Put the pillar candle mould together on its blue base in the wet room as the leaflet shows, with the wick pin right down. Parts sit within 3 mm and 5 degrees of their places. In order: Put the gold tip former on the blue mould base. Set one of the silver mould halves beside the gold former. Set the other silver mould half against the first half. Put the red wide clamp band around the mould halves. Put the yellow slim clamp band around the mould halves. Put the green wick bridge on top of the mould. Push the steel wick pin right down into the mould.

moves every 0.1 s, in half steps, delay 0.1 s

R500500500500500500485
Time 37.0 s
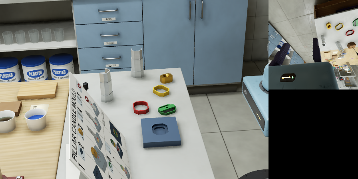C529 R550639680500600500505500400072e618569638

R494500492500496500500
R483500479500490500500
R468516458500486500500
R453542439500482500500
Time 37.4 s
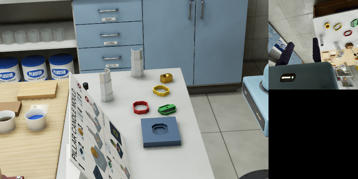C529 R546640675500600500511500401057e616569638

R445564429500482500500
R447574431500484500500
R451584437500486500500
R455590444500486500500
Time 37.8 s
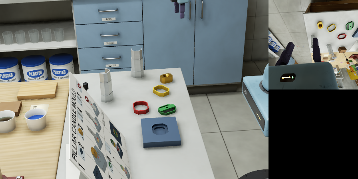C529 R534656660500600500524500403057e606572640

R460596449499486502500
R465600455499488502500
R469604462500490500500
R476608468500492500500
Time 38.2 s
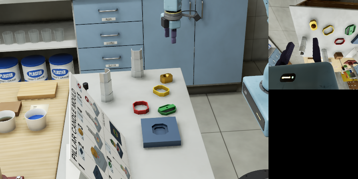C529 R526678650500600500533500406057e591577643

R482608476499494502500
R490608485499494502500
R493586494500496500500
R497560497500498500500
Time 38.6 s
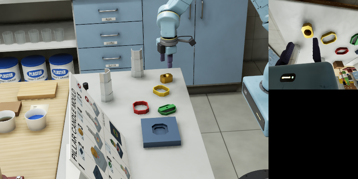C529 R523700647501600500537500407057e575586646

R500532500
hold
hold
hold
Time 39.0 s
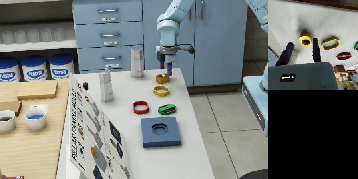C529 R523704646500600500537500407057e573588646

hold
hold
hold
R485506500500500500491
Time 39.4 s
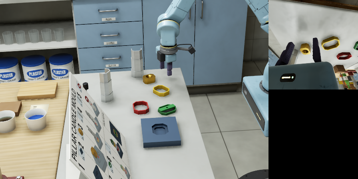C529 R523704647500600500537500407057e573588646

R473512499
R479520500
R493520502
R499518502
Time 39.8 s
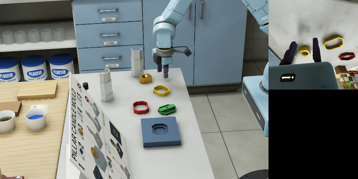C529 R520708647500600500537500407048e569591647

R499512502
hold
R500502500
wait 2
R500488500502500501509
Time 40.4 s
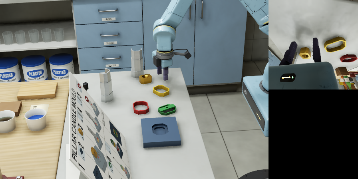C529 R520709647500600500537500407048e568592647

R501478498
R501474496
R501478498
hold
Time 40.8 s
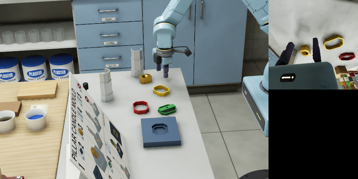C529 R520705647500600501537501407057e571589646

R500496500
hold
hold
R494494498498510501512
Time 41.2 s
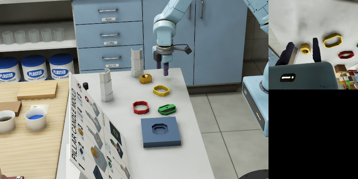C529 R520704647500600501537501407057e571589646

R488486497497524503500
R478482496498540506500
R470484496500552506500
R464488496500560506500
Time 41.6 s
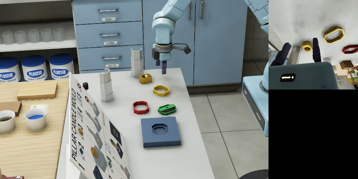C529 R516701646497600500515500401069e571588643

R459490497500562508500
R456494500500560508500
R458496503502560507500
R458498503502562507500
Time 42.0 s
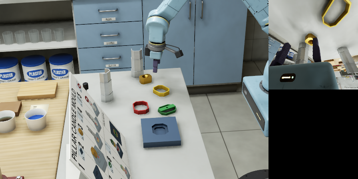C529 R507699646491600503470500405069e568590636

R460502503504560507500
R460506508504560507500
R463508506506562508500
R469512508507560506500
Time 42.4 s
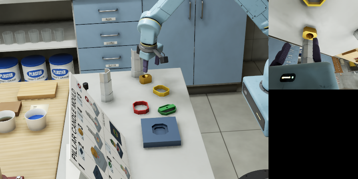C529 R499700647489599510430500428069e562595627

R475516508505556504500
R483516508506540502500
R492512506504524501500
R497508503502512501500
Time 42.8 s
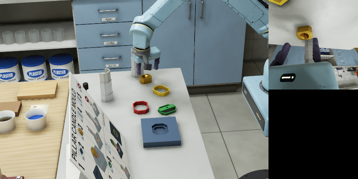C529 R494703648492598518410500457069e558600620

hold
hold
hold
R502514501499500502491
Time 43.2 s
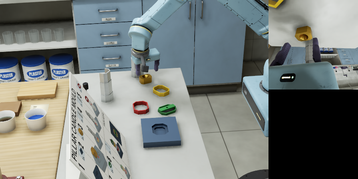C529 R494703649492598519408500460069e557600620

R502528501
R502528501
R502520501
R502508501
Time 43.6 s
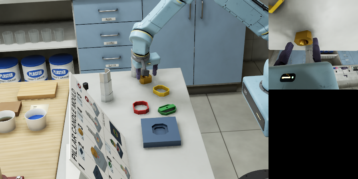C529 R494709649491598519408499460060e555603620

hold
R500500500
hold
R500500500500498500460
R500500500500498500460
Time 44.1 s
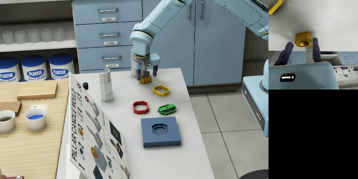C529 R494709649491598519408499460056e555603620

R500500500500500500460
R500500500500500500460
R500498500500500500490
R499486496500496500490
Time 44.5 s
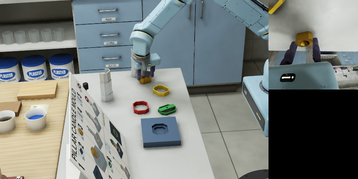C529 R494709649491598519408499460047e555603620

R502470486500490500490e518480503
R507454454500476500500e534466491
R513448423502466501500e544460477
R518454399502462501500e545464465
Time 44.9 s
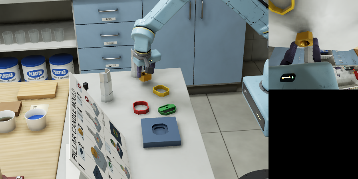C529 R496699637487598517418499443047e562596618

R517464393500462500500
R519474389501464498500
R519480387501464498500
R520486385500466500500
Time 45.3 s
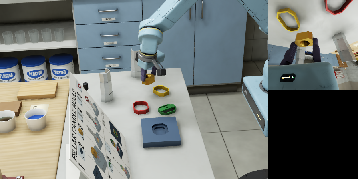C529 R499695615484598514435500424047e569591609

R519488387500466500500
R522492386500466500500
R521496388500464500500
R522500386500464500500
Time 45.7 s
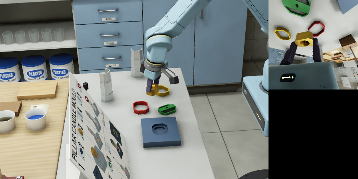C529 R503693591481598509457500410047e574590601

R521502388500464500500
R520508389500464500500
R521514394500464500500
R522522400500462500500
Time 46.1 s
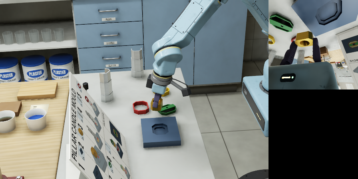C529 R508695566480598504483500402047e575593592

R519528416500464500500
R513526447500472500500
R508522477500482500500
R504512495
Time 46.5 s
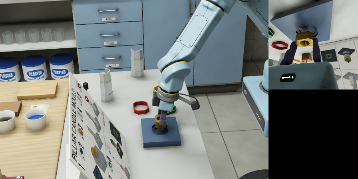C529 R511701554479598499504500400047e573597588

hold
R500498500
hold
R500498500499500502500
R496506499492498508500
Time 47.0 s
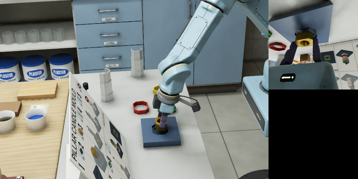C529 R511702553479598499505500400047e573597587

R495512496484498514500
R498514499487500509500
R502510501
R501510502505500495500
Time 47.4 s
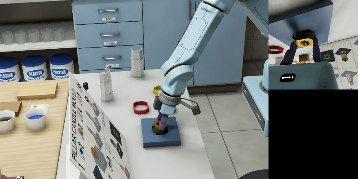C529 R510705553473596490506492401047e572597589

R501508502511500491500
R500508500511500491500
R500510500508500494500
R500506500505500497500
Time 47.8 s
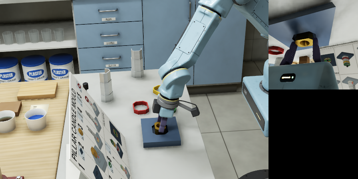C529 R510707553479598497505498400047e570600587

R500502500502500499500
hold
hold
R500502500500500500518
hold
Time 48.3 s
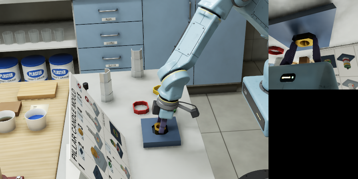C529 R510707553479598498506499400047e570601586

hold
hold
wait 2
R500498500
R501496498
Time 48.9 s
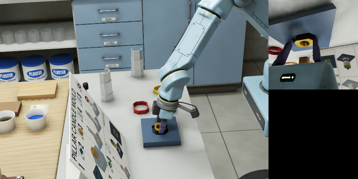C529 R510707553479598498505499400065e570601586

R500478500500494500500
R502450509501486498500
R500430531499478496500
R497428557501468496500
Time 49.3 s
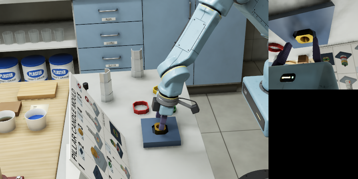C529 R510700554480598497512499401065e572595593

R494436579501462496500
R494446590502460494500
R492456595502462494500
R491464599504462495500
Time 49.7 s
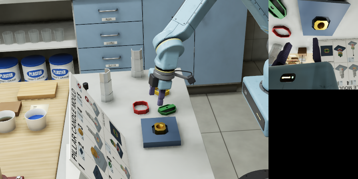C529 R509687572485599493539499408065e574588611

R489468605503462497500
R490472603503464497500
R489474607503464497500
R487478604503464497500
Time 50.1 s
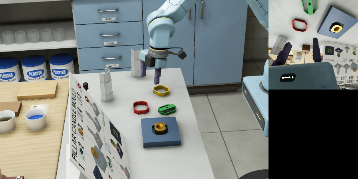C529 R507680594490599492563500422065e576584626

R486482608503464497500
R487484606505464497500
R486486608505464497500
R484488608505464497500
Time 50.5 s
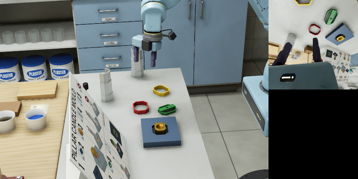C529 R505676618495600493582500442065e577584638

R486492610505464497500
R486496608504462499500
R485498606504462499500
R484502608504462499500
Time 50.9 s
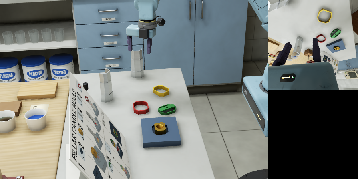C529 R502674641498600495594500467065e576587649

R484510603506460500500
R484518595506458500500
R488522573504464499500
R494524544504474501500
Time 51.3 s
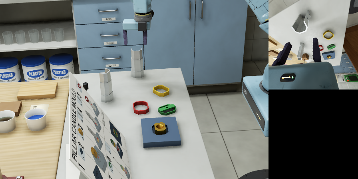C529 R499677665500600499600500499065e573592659

R497518518502486501500
R499508504502494501500
hold
hold
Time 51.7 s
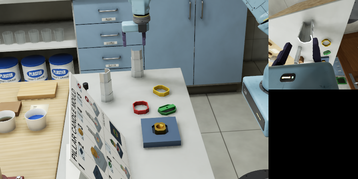C529 R498680667500600500600500506065e572593661

hold
R498514499500502500491
R498530499498502499500
R498540499
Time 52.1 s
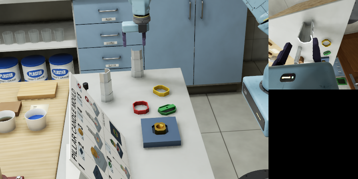C529 R498682667500600500600500505058e571594661

R500540500e486516515
R498530499
R498520501
hold
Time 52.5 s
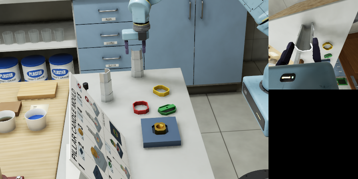C529 R498689667500600499600500505056e568597663

R501502498
hold
R500500500
R500500500500500500460
R500500500500500500460
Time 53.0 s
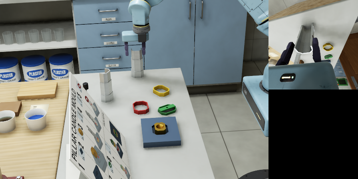C529 R498690667500600499600500505056e568597663

R500500500500500500460
R500500500500500500460
R500498500500502500490
R501488498500508500490
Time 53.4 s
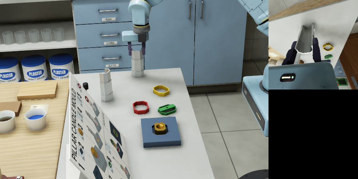C529 R498690667500600499600500505042e568597663

R500476492500516500490
R503468474500534500500
R507462454500552500500
R506464440501560498500
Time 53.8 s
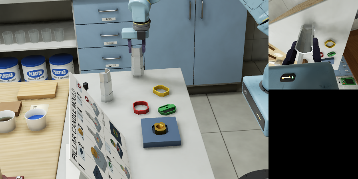C529 R498685663500600499599500486042e570593658

R509472432501562498500
R508480427500562500500
R506480425500560500500
R505484422501560498500
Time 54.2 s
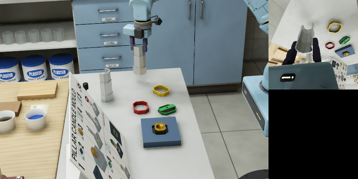C529 R500679648500600500582500442042e572589646

R505486422501560498500
R504488420500560500500
R504490420500560500500
R503492422500560500500
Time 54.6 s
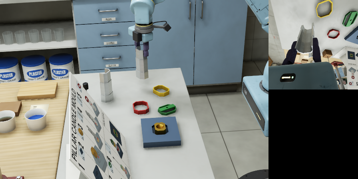C529 R500676631500600500548500412042e572587635

R503494422500560500500
R503496424500560500500
R503496424501560498500
R503496424501560498500
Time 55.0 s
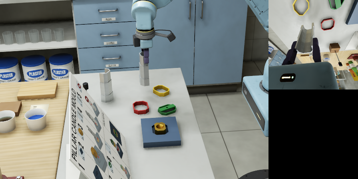C529 R501675614500600500504500400042e573586624

R503498424500562500500
R503502424500562500500
R501502428500560500500
R503502430500562500500
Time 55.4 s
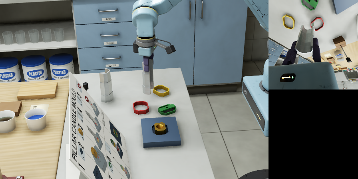C529 R501675597500600500459500409042e572588614

R505504429500564500500
R505506431500564500500
R506508435500564500500
R507512438500562500500
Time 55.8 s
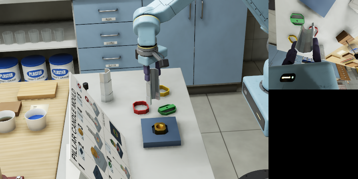C529 R502676582500600500421500438042e573590603

R506514440501562498500
R506516448501560498500
R506518458500554500500
R503516474500538500500
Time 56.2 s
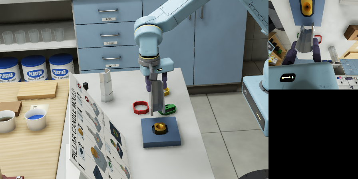C529 R503680568500600500401500484042e573594593

R501512488500524500500
R501506496
hold
R500498500500500500500
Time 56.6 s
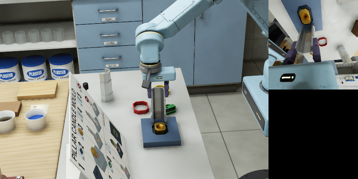C529 R504682567500600500400500495042e573595591

hold
R501500498
R502504486502500501500
R504508472504502501500
R502508469
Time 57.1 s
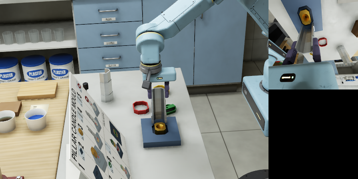C529 R504683565500600501400500495042e573596589

R502504478
R501502488
R500502494
R501506498
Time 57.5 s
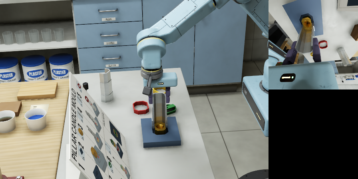C529 R504684560499600502400499496042e573598587

R500510500
R500512500
R500512500
hold
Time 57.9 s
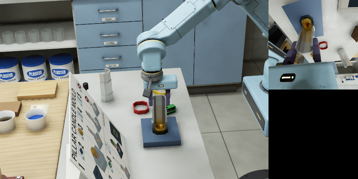C529 R504686560499600502400499496042e573598586

hold
R499502502500500500522
hold
hold
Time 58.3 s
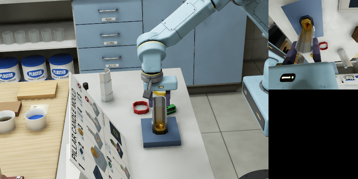C529 R504686560499600501400499496046e573598586

hold
hold
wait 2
R498498499
R496490499
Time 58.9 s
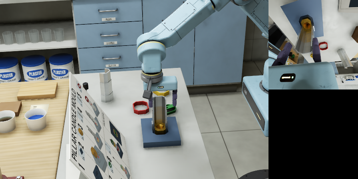C529 R504686560499600502400499496064e572598586

R496466499500498500500
R495442505500494500500
R475434528500478500500
R452440553498462499500
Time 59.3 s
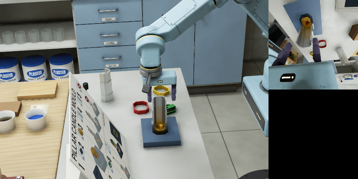C529 R503678561499600501400499492065e573596590

R434458573498456499500
R430474580500456500500
R426486585500456500500
R425494589500458500500
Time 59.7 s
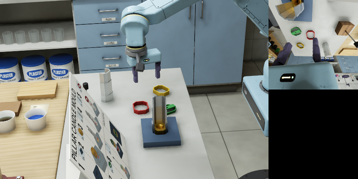C529 R489669577499600501408500460064e564599600

R427500590500458500500
R427506590498458499500
R430512588498458501500
R432518587499458502500
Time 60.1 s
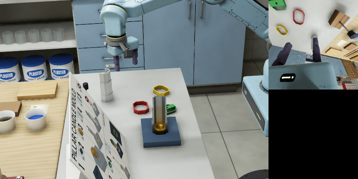C529 R473670597500600500425500434064e552608612

R436528582500456500500
R445538572500458500500
R464540548500468500500
R483532522499480502500
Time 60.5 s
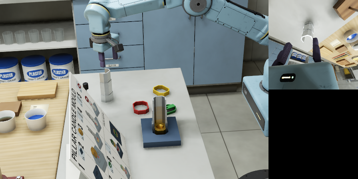C529 R461676614500600500450500414064e541622620

R496518505
R499504502500498500500
hold
hold
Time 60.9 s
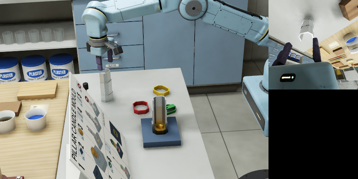C529 R460680616500600499455500411064e541623621

R501516498502500501491
R499532498501498502500
R499540498
R500538500500500500500
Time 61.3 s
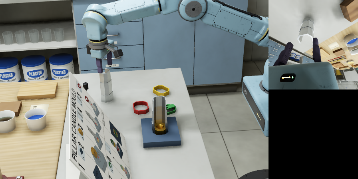C529 R459684615499600500456500410055e541624621

R500530500
R500522500
hold
hold
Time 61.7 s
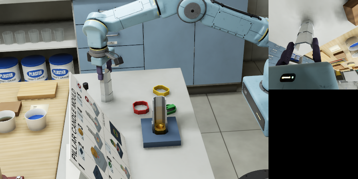C529 R459690615500600500456500410055e540625621

R500500500
hold
R500500500500500500460
R500500500500500500460
R500500500500500500460
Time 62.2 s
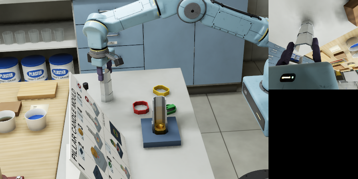C529 R459690615500600500456500410048e540625621

R500500500500500500460
R500498500500502500490
R502488494500506500490
R504474485500510500490
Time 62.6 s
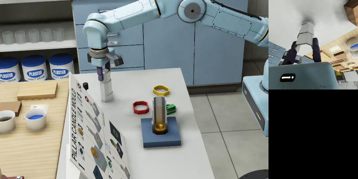C529 R460690615500600500455500411042e540625621

R513458452500520500500
R524452420500530500500
R534454401500534500500
R537460398501532498500
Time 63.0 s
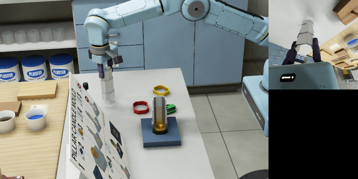C529 R463681603499600500440500420042e545619612

R539466397501530498500
R541470397500530500500
R546474396500532500500
R546476396500530500500
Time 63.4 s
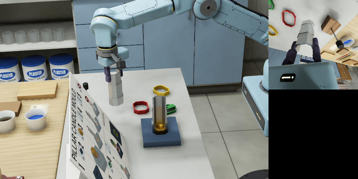C529 R472674580499600500423500437042e551614599

R547480399500530500500e530490452
R552484402500532500500
R558490402501534498500
R566496406501536498500
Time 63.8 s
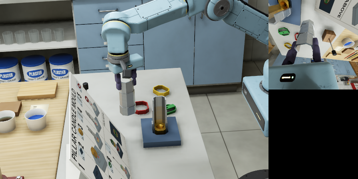C529 R482670558499600500410499457042e559612588

R572514427500540500500
R577528449500542500500
R569544490500536500500
R555552526498526499500
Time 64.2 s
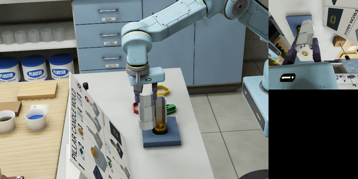C529 R498675544499600501401499485042e570605581

R535542539498516499500
R519526528501508498500
R507512512
hold
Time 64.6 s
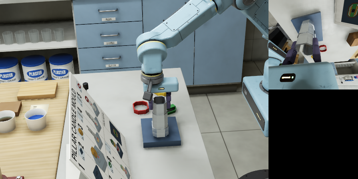C529 R504683550500600500400500496042e573601583

hold
R500498500
R499498504
R500500515499500502500
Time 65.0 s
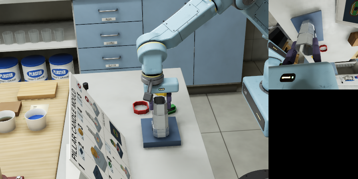C529 R504683551500600500400500496042e573601583

R501504527
R500502529
R499502525
R500502515
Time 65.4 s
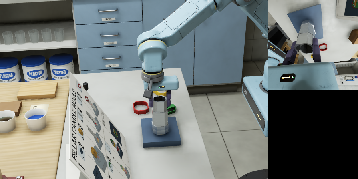C529 R504684556499600500400499496042e573598586

R500502506
R499506502
R500512500
R500514500
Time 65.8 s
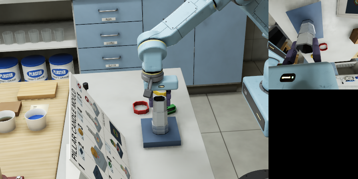C529 R504685557499600500400499496042e573599586

R500512500
R500506500
hold
R500502500
hold
R500502500500500500529
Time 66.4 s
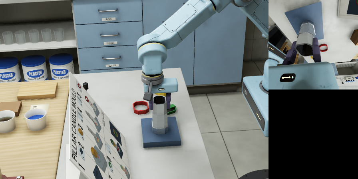C529 R504687557499600500400499496042e572599585

hold
hold
hold
hold
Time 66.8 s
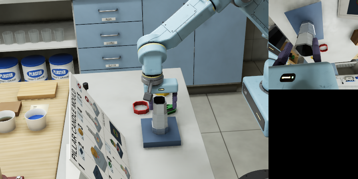C529 R504687557499600500400499496071e572599585

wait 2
R498498499
R496492499
R496468501
R496446507494498500500
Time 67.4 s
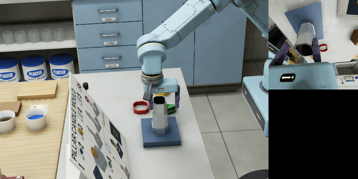C529 R504685556499600500400499496071e573599586

R486452536477496500500
R470476569461496497500
R460498591457496496500
R459514594457496496500
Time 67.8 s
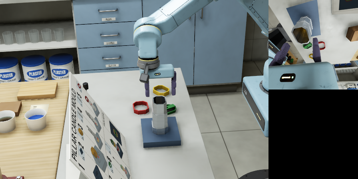C529 R499678569500597477400499493071e569594602

R460526593460496495500
R460538597462494496500
R463552589464494496500
R467562580466496495500
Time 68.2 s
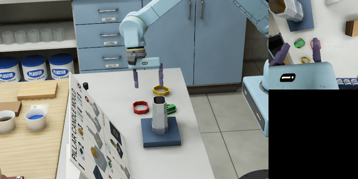C529 R491686589505587451401499489071e558599623

R473578565468498495500
R481584547474498497500
R489570526482498497500
R495546511490498499500
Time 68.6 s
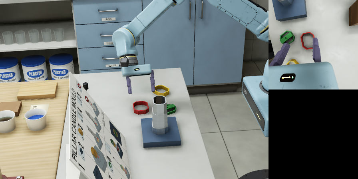C529 R486702600508575435401500487071e547613637

R499522502
hold
hold
R502516501501502498496
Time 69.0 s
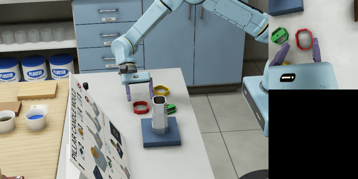C529 R486705600508574433401500487071e545616638

R504534501
R504534501
R504522501
R502512501
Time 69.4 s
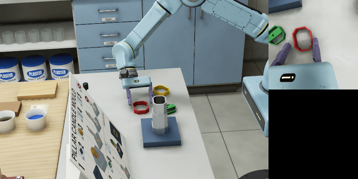C529 R487711600509574433401500488067e544619639

R500506500502500501500
hold
hold
R502500501500500500460
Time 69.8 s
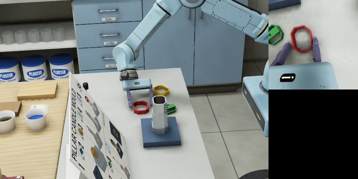C529 R487712600508575434401500488067e543619638

R502500501500500500460
R502498501500500500460
R500496500500500500460
R500484500500500500490
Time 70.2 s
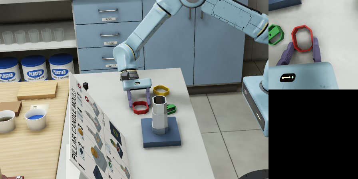C529 R487712600508575434401500488054e544618638

R501462498500502500490e513478504
R503426490500502500490
R508398479
R515390463500502500500
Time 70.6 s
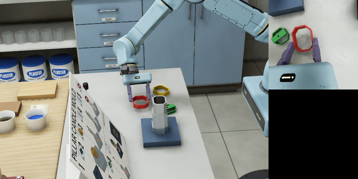C529 R488700599507575434401500489054e549610637

R520394450
R525404432500502500500
R531420419500504500500
R537436406498504499500
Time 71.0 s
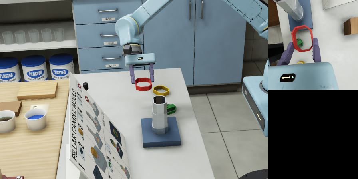C529 R492678587506575434400500491054e560597629

R541454399498504499500
R538486403500504500500
R534514414500504500500
R521528446
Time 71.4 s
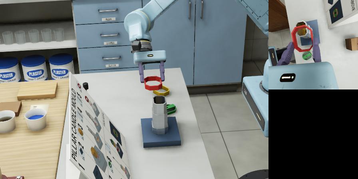C529 R500671565504575434400500494054e566592619

R511528476500502500500
R504518495
hold
hold
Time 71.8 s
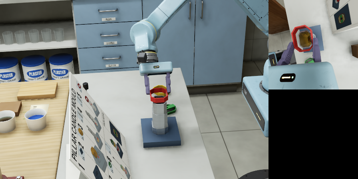C529 R502676560503575433400500495054e565593618

hold
R500502500
R501506502501502502500
R501508502
R502510501499500502500
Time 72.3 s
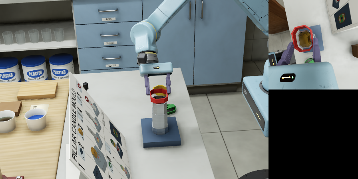C529 R503677561502575434400499496054e566593618

R500526500
R500542500
R500544500
R499536502
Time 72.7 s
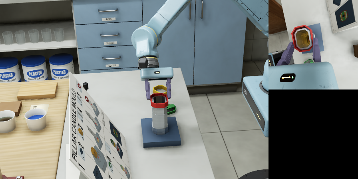C529 R503683561502575434400499496054e562596618

R499526502
R502520501
hold
hold
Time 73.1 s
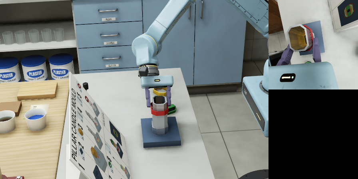C529 R503688561502575434400499496054e560598618

hold
R498518499
R498536499
R500548500
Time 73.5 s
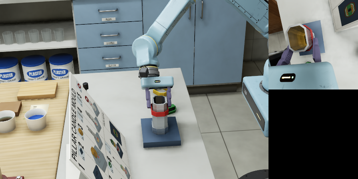C529 R503691561502575434400499496054e558600618

R499548502
R499540502
R499526502
R500512500
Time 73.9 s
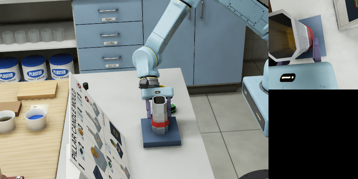C529 R503700561502574433400499496054e554604618

hold
hold
R500504500501500502518
hold
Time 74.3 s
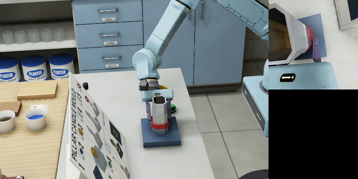C529 R503701561502575433400499496054e554604618

R500502500500500500500
R500498500
hold
hold
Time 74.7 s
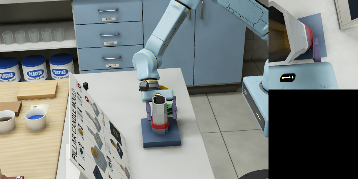C529 R503701561502575434400499496072e554604618

R498498499
R496496499
R496488515
R497476541
R498464568504496501500
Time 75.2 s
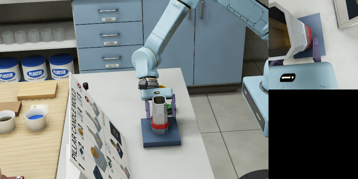C529 R502698565502575434400499496072e555603620

R501460587514488502500
R506466599524478503500
R511478611534472505500
R514490614538466506500
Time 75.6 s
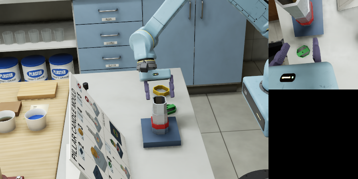C529 R503691586508585447402498482072e561596624

R515500616541464509500
R514512614540464513500
R515522610539464515500
R515536604541464518500
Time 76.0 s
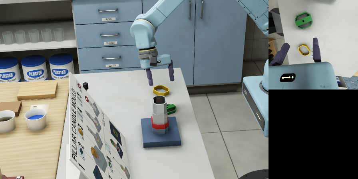C529 R507694613509598481412499453072e565592625

R513554587536466520500
R508560560528472518500
R504550530518482511500
R501534511511490505500e487510494
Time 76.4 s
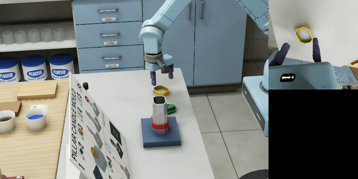C529 R509704624501600498421500439072e564593623

hold
hold
hold
R502518499500500500492
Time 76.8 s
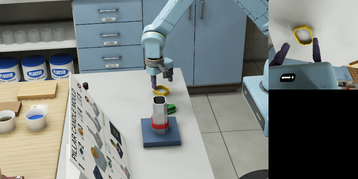C529 R509706624500600500422500437072e563594623

R502534499
R501536498
R500524500
R502512501
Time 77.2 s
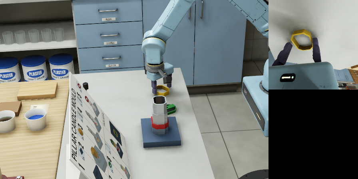C529 R509712624500600500422500437064e560597623

hold
hold
hold
R500500500500500500460
R500500500500500500460
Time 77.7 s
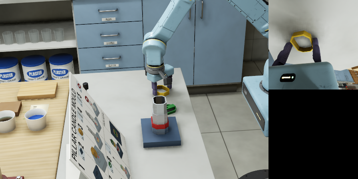C529 R509713624500600500422500437063e560597623

R500500500500500500460
R500500500500500500460
R500498500500500500490
R498482499500502500490
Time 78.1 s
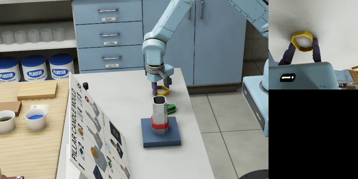C529 R509713624500600500422500437050e560597623

R497462495500504500490
R498430477500510500500
R496404455500516500500
R495400430500522500500
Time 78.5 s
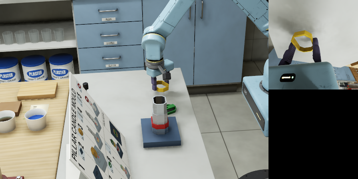C529 R509701621500600500419500442050e568591620

R493414415500524500500
R492428402500524500500
R492436394500524500500
R489446389500526500500
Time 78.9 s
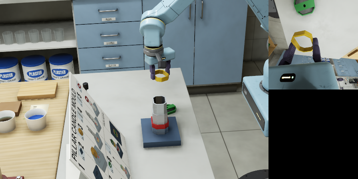C529 R507683602500600500410500457050e575587609

R491456383500526500500
R492466381500526500500
R492476381500528500500
R491494390500528500500
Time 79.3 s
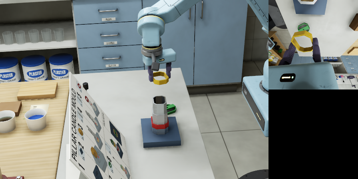C529 R505674576500600501403500476050e576591597

R492510402500528500500
R495522436498520499500
R498524470498512501500
R498514493499506502500
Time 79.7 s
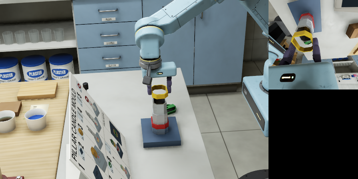C529 R503676559500600500400500494050e574596588

R500506500500502500500
hold
R499500502
hold
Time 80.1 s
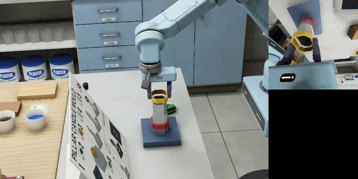C529 R503678558500600500400500496050e574597587

R500502500
R499506502
R500512500
R500516500
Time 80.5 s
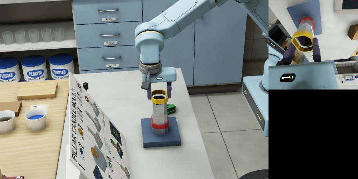C529 R503679558500600500400500496050e574597587

R500526500
R500534500
R499536502
R499532502
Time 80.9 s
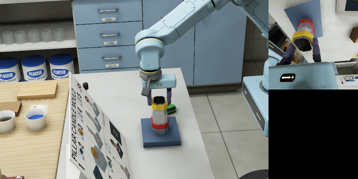C529 R503686558500600500400500495050e572599586

R500524500
R500514500
R500506500
hold
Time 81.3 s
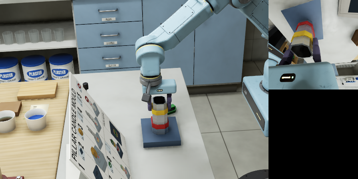C529 R503689558500600500400500496050e571600585

R499504502502498501500
hold
hold
R499504502500500500522
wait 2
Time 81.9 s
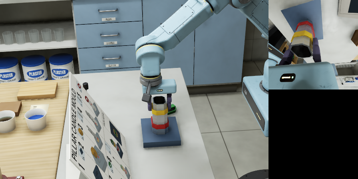C529 R503689559500600500400500495050e571600586

hold
hold
hold
hold
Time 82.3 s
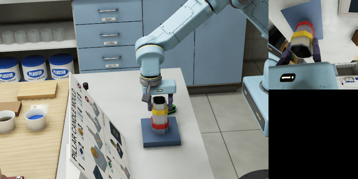C529 R503689559500600500400500495066e571600586

hold
hold
R498498499
R496490499
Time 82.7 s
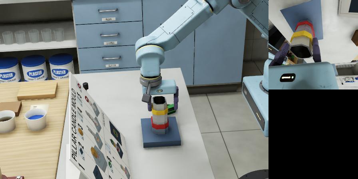C529 R503689559500600500400500495072e571600585

R496468499
R500446500500496500500
R501436502500480500500
R505442505500462500500
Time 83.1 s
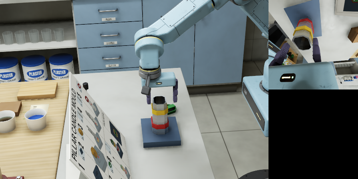C529 R503679559500600500401500488072e573597588

R509456513500448500500
R515472521500438500500
R517484528500434500500
R518494532500434500500
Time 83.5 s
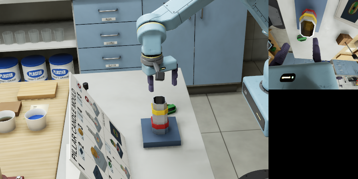C529 R506672563500600500415500447072e576592595

R521502535500436500500
R523508537500436500500
R525514538500438500500
R524520540500438500500
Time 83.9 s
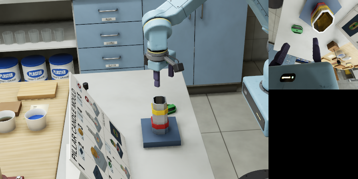C529 R511674572500600500456500410072e578587602

R524526540500438500500
R524534540500438500500
R524542540502438501500
R524550542502440501500
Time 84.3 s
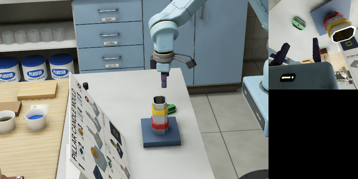C529 R516681580500600500495500400072e578585609

R522562539500442500500
R521572535500446500500
R517578528500452500500
R513580520500460500500
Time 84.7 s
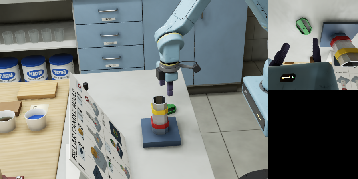C529 R521698588500600500540500408072e573588614

R507564512500474500500
R505542505500486500500
R501520502
hold
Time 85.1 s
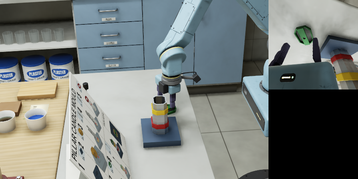C529 R522706589500600500549500413072e567592614

R500500500
hold
R500502500500500500492
R500516500
R501530498
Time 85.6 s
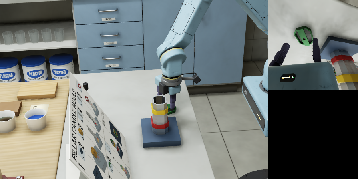C529 R521707589500600500548500413069e567593613

R500530500502498499500e480518497
R499522502
R499512502500500500500
hold
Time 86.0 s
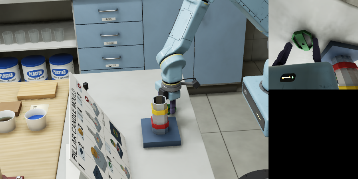C529 R522713589501600501549500413064e563596613

hold
R500498500500500500460
R500500500500500500460
R500500500500500500460
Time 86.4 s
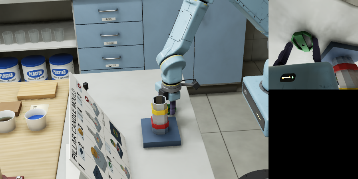C529 R522713589500600500549500413052e563596613

R500500500500500500460
R501500498500500500490
R500500500500500500490
R500498500500502500490
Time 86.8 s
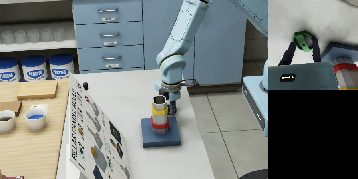C529 R522713589500600500549500413050e563596613

R498482499500504500500
R497462497500508500500
R494430490500522500500
R489406480500538500500
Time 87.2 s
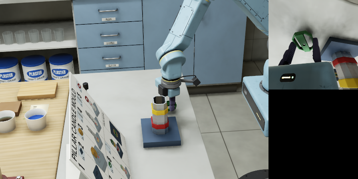C529 R521704588500600500541500409050e568591613

R485402471500550500500
R481412466500556500500
R476424458500560500500
R475434456500564500500
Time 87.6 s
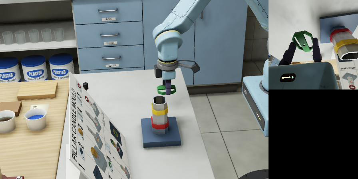C529 R517685581500600500501500400050e577586610

R473446455500568500500
R473454455500568500500
R473464455500568500500
R473472455500570500500
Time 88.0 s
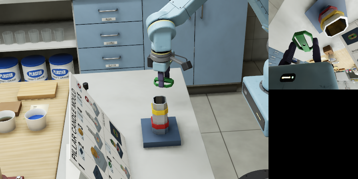C529 R511674571500600501451500413050e578587602

R474482458500570500500
R476488460500570500500
R479498465500570500500
R482506468500570500500
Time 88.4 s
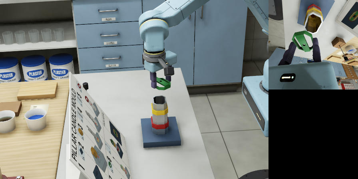C529 R505671562500600501411501455050e576592594

R485518473500566500500
R488526482500560500500
R493526494500542500500
R499520498499524502500
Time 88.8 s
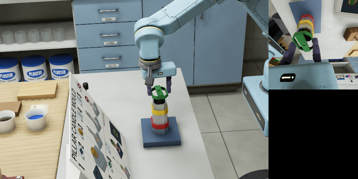C529 R503676558500600501400501490050e574597588

R500512500
R500504500500502500500
hold
hold
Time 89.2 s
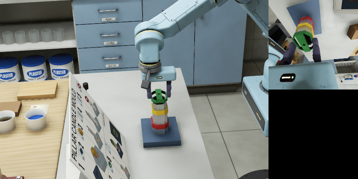C529 R503677558500600501400500495050e574597587

R502500501498498501500
R502502499
R502504499
R501506498
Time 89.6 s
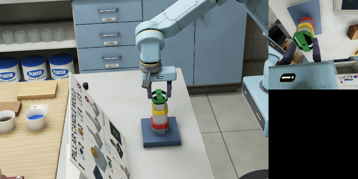C529 R503678558499600500400499494050e574597587

R500510500
R500514500
R500518500
R500518500
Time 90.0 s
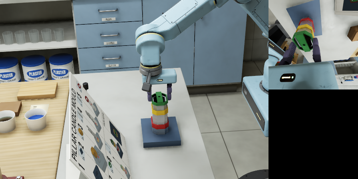C529 R503681558500600500400499494050e573598587

R500512500
hold
hold
R500504500500500500514
hold
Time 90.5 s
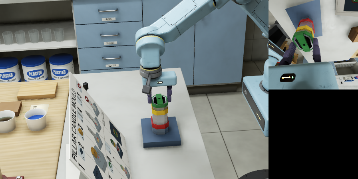C529 R503682558500600500400500494050e573598586

hold
hold
R500498500
R498496501
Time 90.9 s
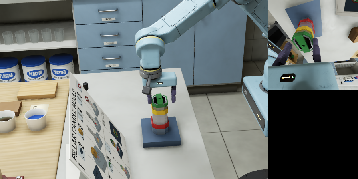C529 R503682558500600500400500494064e573598586

R493478502498502499500
R488450505494508500500
R468436512489518501500
R437440524484528500500
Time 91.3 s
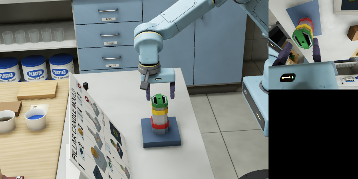C529 R500673560499600495400499501064e573596589

R412460532479534500500
R400472539479536502500
R396484539478536504500
R393494541478534506500
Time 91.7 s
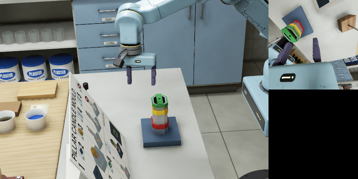C529 R483666566496598483403500524064e561604596

R393500541479534509500
R393504541479536509500
R394512539478538511500
R399520540480536513500
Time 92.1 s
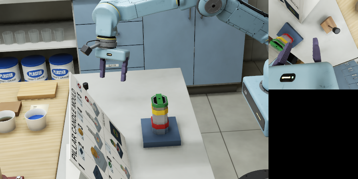C529 R457666576482593469415501552064e547618604

R423520530484532512500
R451520520489524511500
R475514508492516508500
R493508502
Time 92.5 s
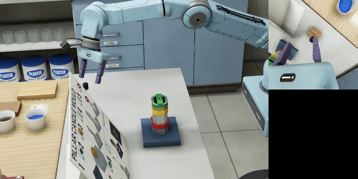C529 R446670581470589465425500566064e543624607

hold
R500502500
hold
R502510501500500500467
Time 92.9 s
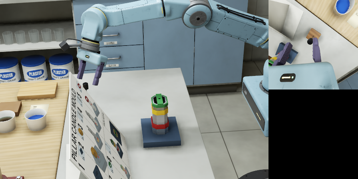C529 R445671581469588465426500567064e543624607

R506530502502500501500
R508538502
R504532501
R502518501
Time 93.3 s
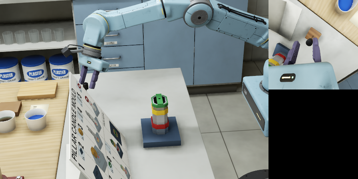C529 R447677581468588465426500567031e544623607

R500508500
hold
hold
R502500501500498500469
R502498501
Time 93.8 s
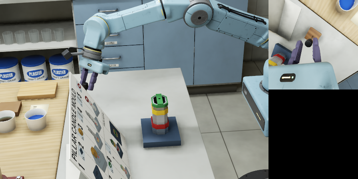C529 R447678581469588465425500567030e544623607

hold
R500496500
R500488500
R499472502
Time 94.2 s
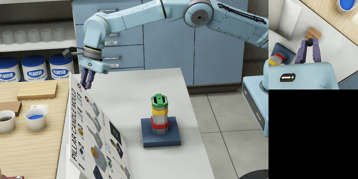C529 R447677581469588465425500566017e544623607

R499452502
R502434501
R514418494500496500500
R530406488500492500500
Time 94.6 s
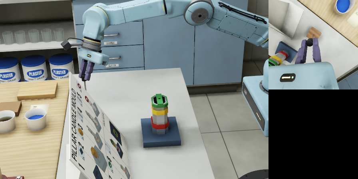C529 R448663581469588465425500566017e545620607

R556412478500490500500
R576426472500488500500
R595440464500486500500
R601454464500484500500
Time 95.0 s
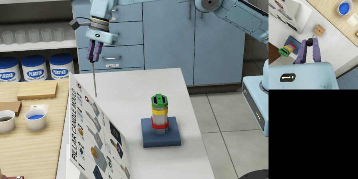C529 R460648576471588462420499560017e559602605

R606466463501484498500
R608474462501486498500
R608482462501486498500
R606488461501484498500
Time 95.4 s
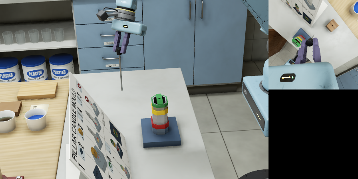C529 R484641568476588459414499550017e578586605

R601496464500484500500
R590504467500486500500
R560512477501488498500
R533514486501492498500
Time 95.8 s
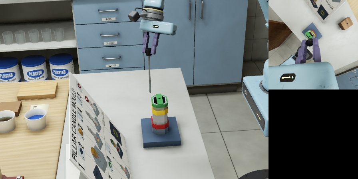C529 R504641560480588457409499541017e591579607

R512510495
R504502499500498500500
R500500500
hold
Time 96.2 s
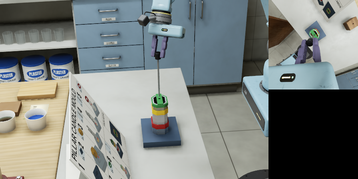C529 R507642559482588456407500538017e592579607

hold
R502502501501500502500
R503504503503500503500
R504504501
R502506501
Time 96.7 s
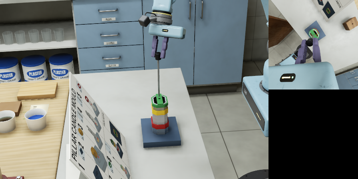C529 R507643559481589458407498538017e592578607

R500512500
R500516500
R500512500
hold
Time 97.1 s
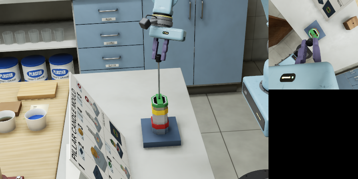C529 R507645559481589458407498538017e592579607

hold
R500520500
R500544500
R498566499
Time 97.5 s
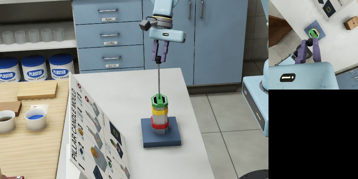C529 R508649559481589458407498538017e591579606

R498578501
R499586502e469516498
R500580500
R502564501
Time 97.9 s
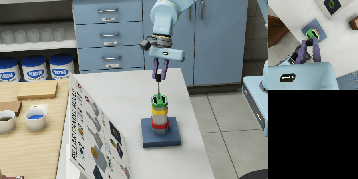C529 R507666559481589458407498538017e584583605

R502548501
R499538502
R500530500
R500518500
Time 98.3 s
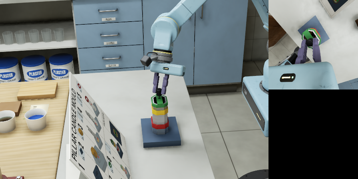C529 R507676560481589457407498538017e580585604

R500504500
hold
hold
R500502500500500500528
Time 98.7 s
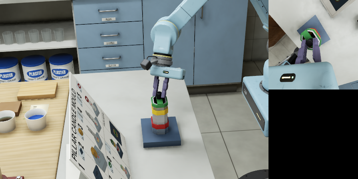C529 R507677559481589457407498538017e580585604

hold
R500500500
hold
hold
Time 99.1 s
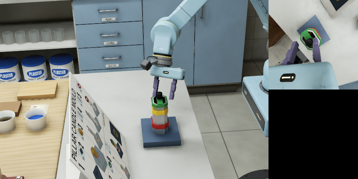C529 R507677560481589457407498538045e580586604

hold
R498498499
R498496501
R498478501
R498446499
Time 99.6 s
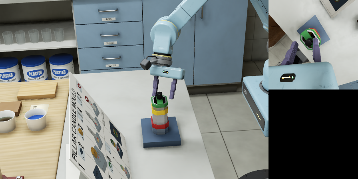C529 R507676560481589457407498538045e581585604

R507418490
R516402480
R519410476
R516436481
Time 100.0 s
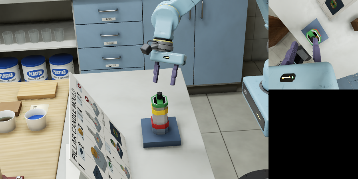C529 R509658557481588457407498538045e590580605

R508466488
hold
R500498500
hold
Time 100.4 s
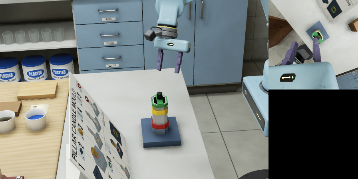C529 R511652555481589458407498538045e592579605

hold
hold
hold
hold
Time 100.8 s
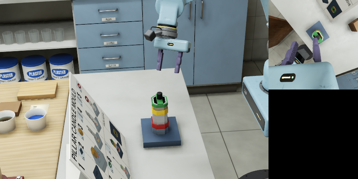C529 R511652555481589457407498538045e592579605

hold
hold
hold
hold
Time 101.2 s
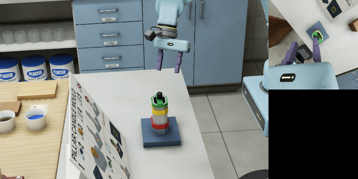C529 R511652555481589457407498538045e592579605

done
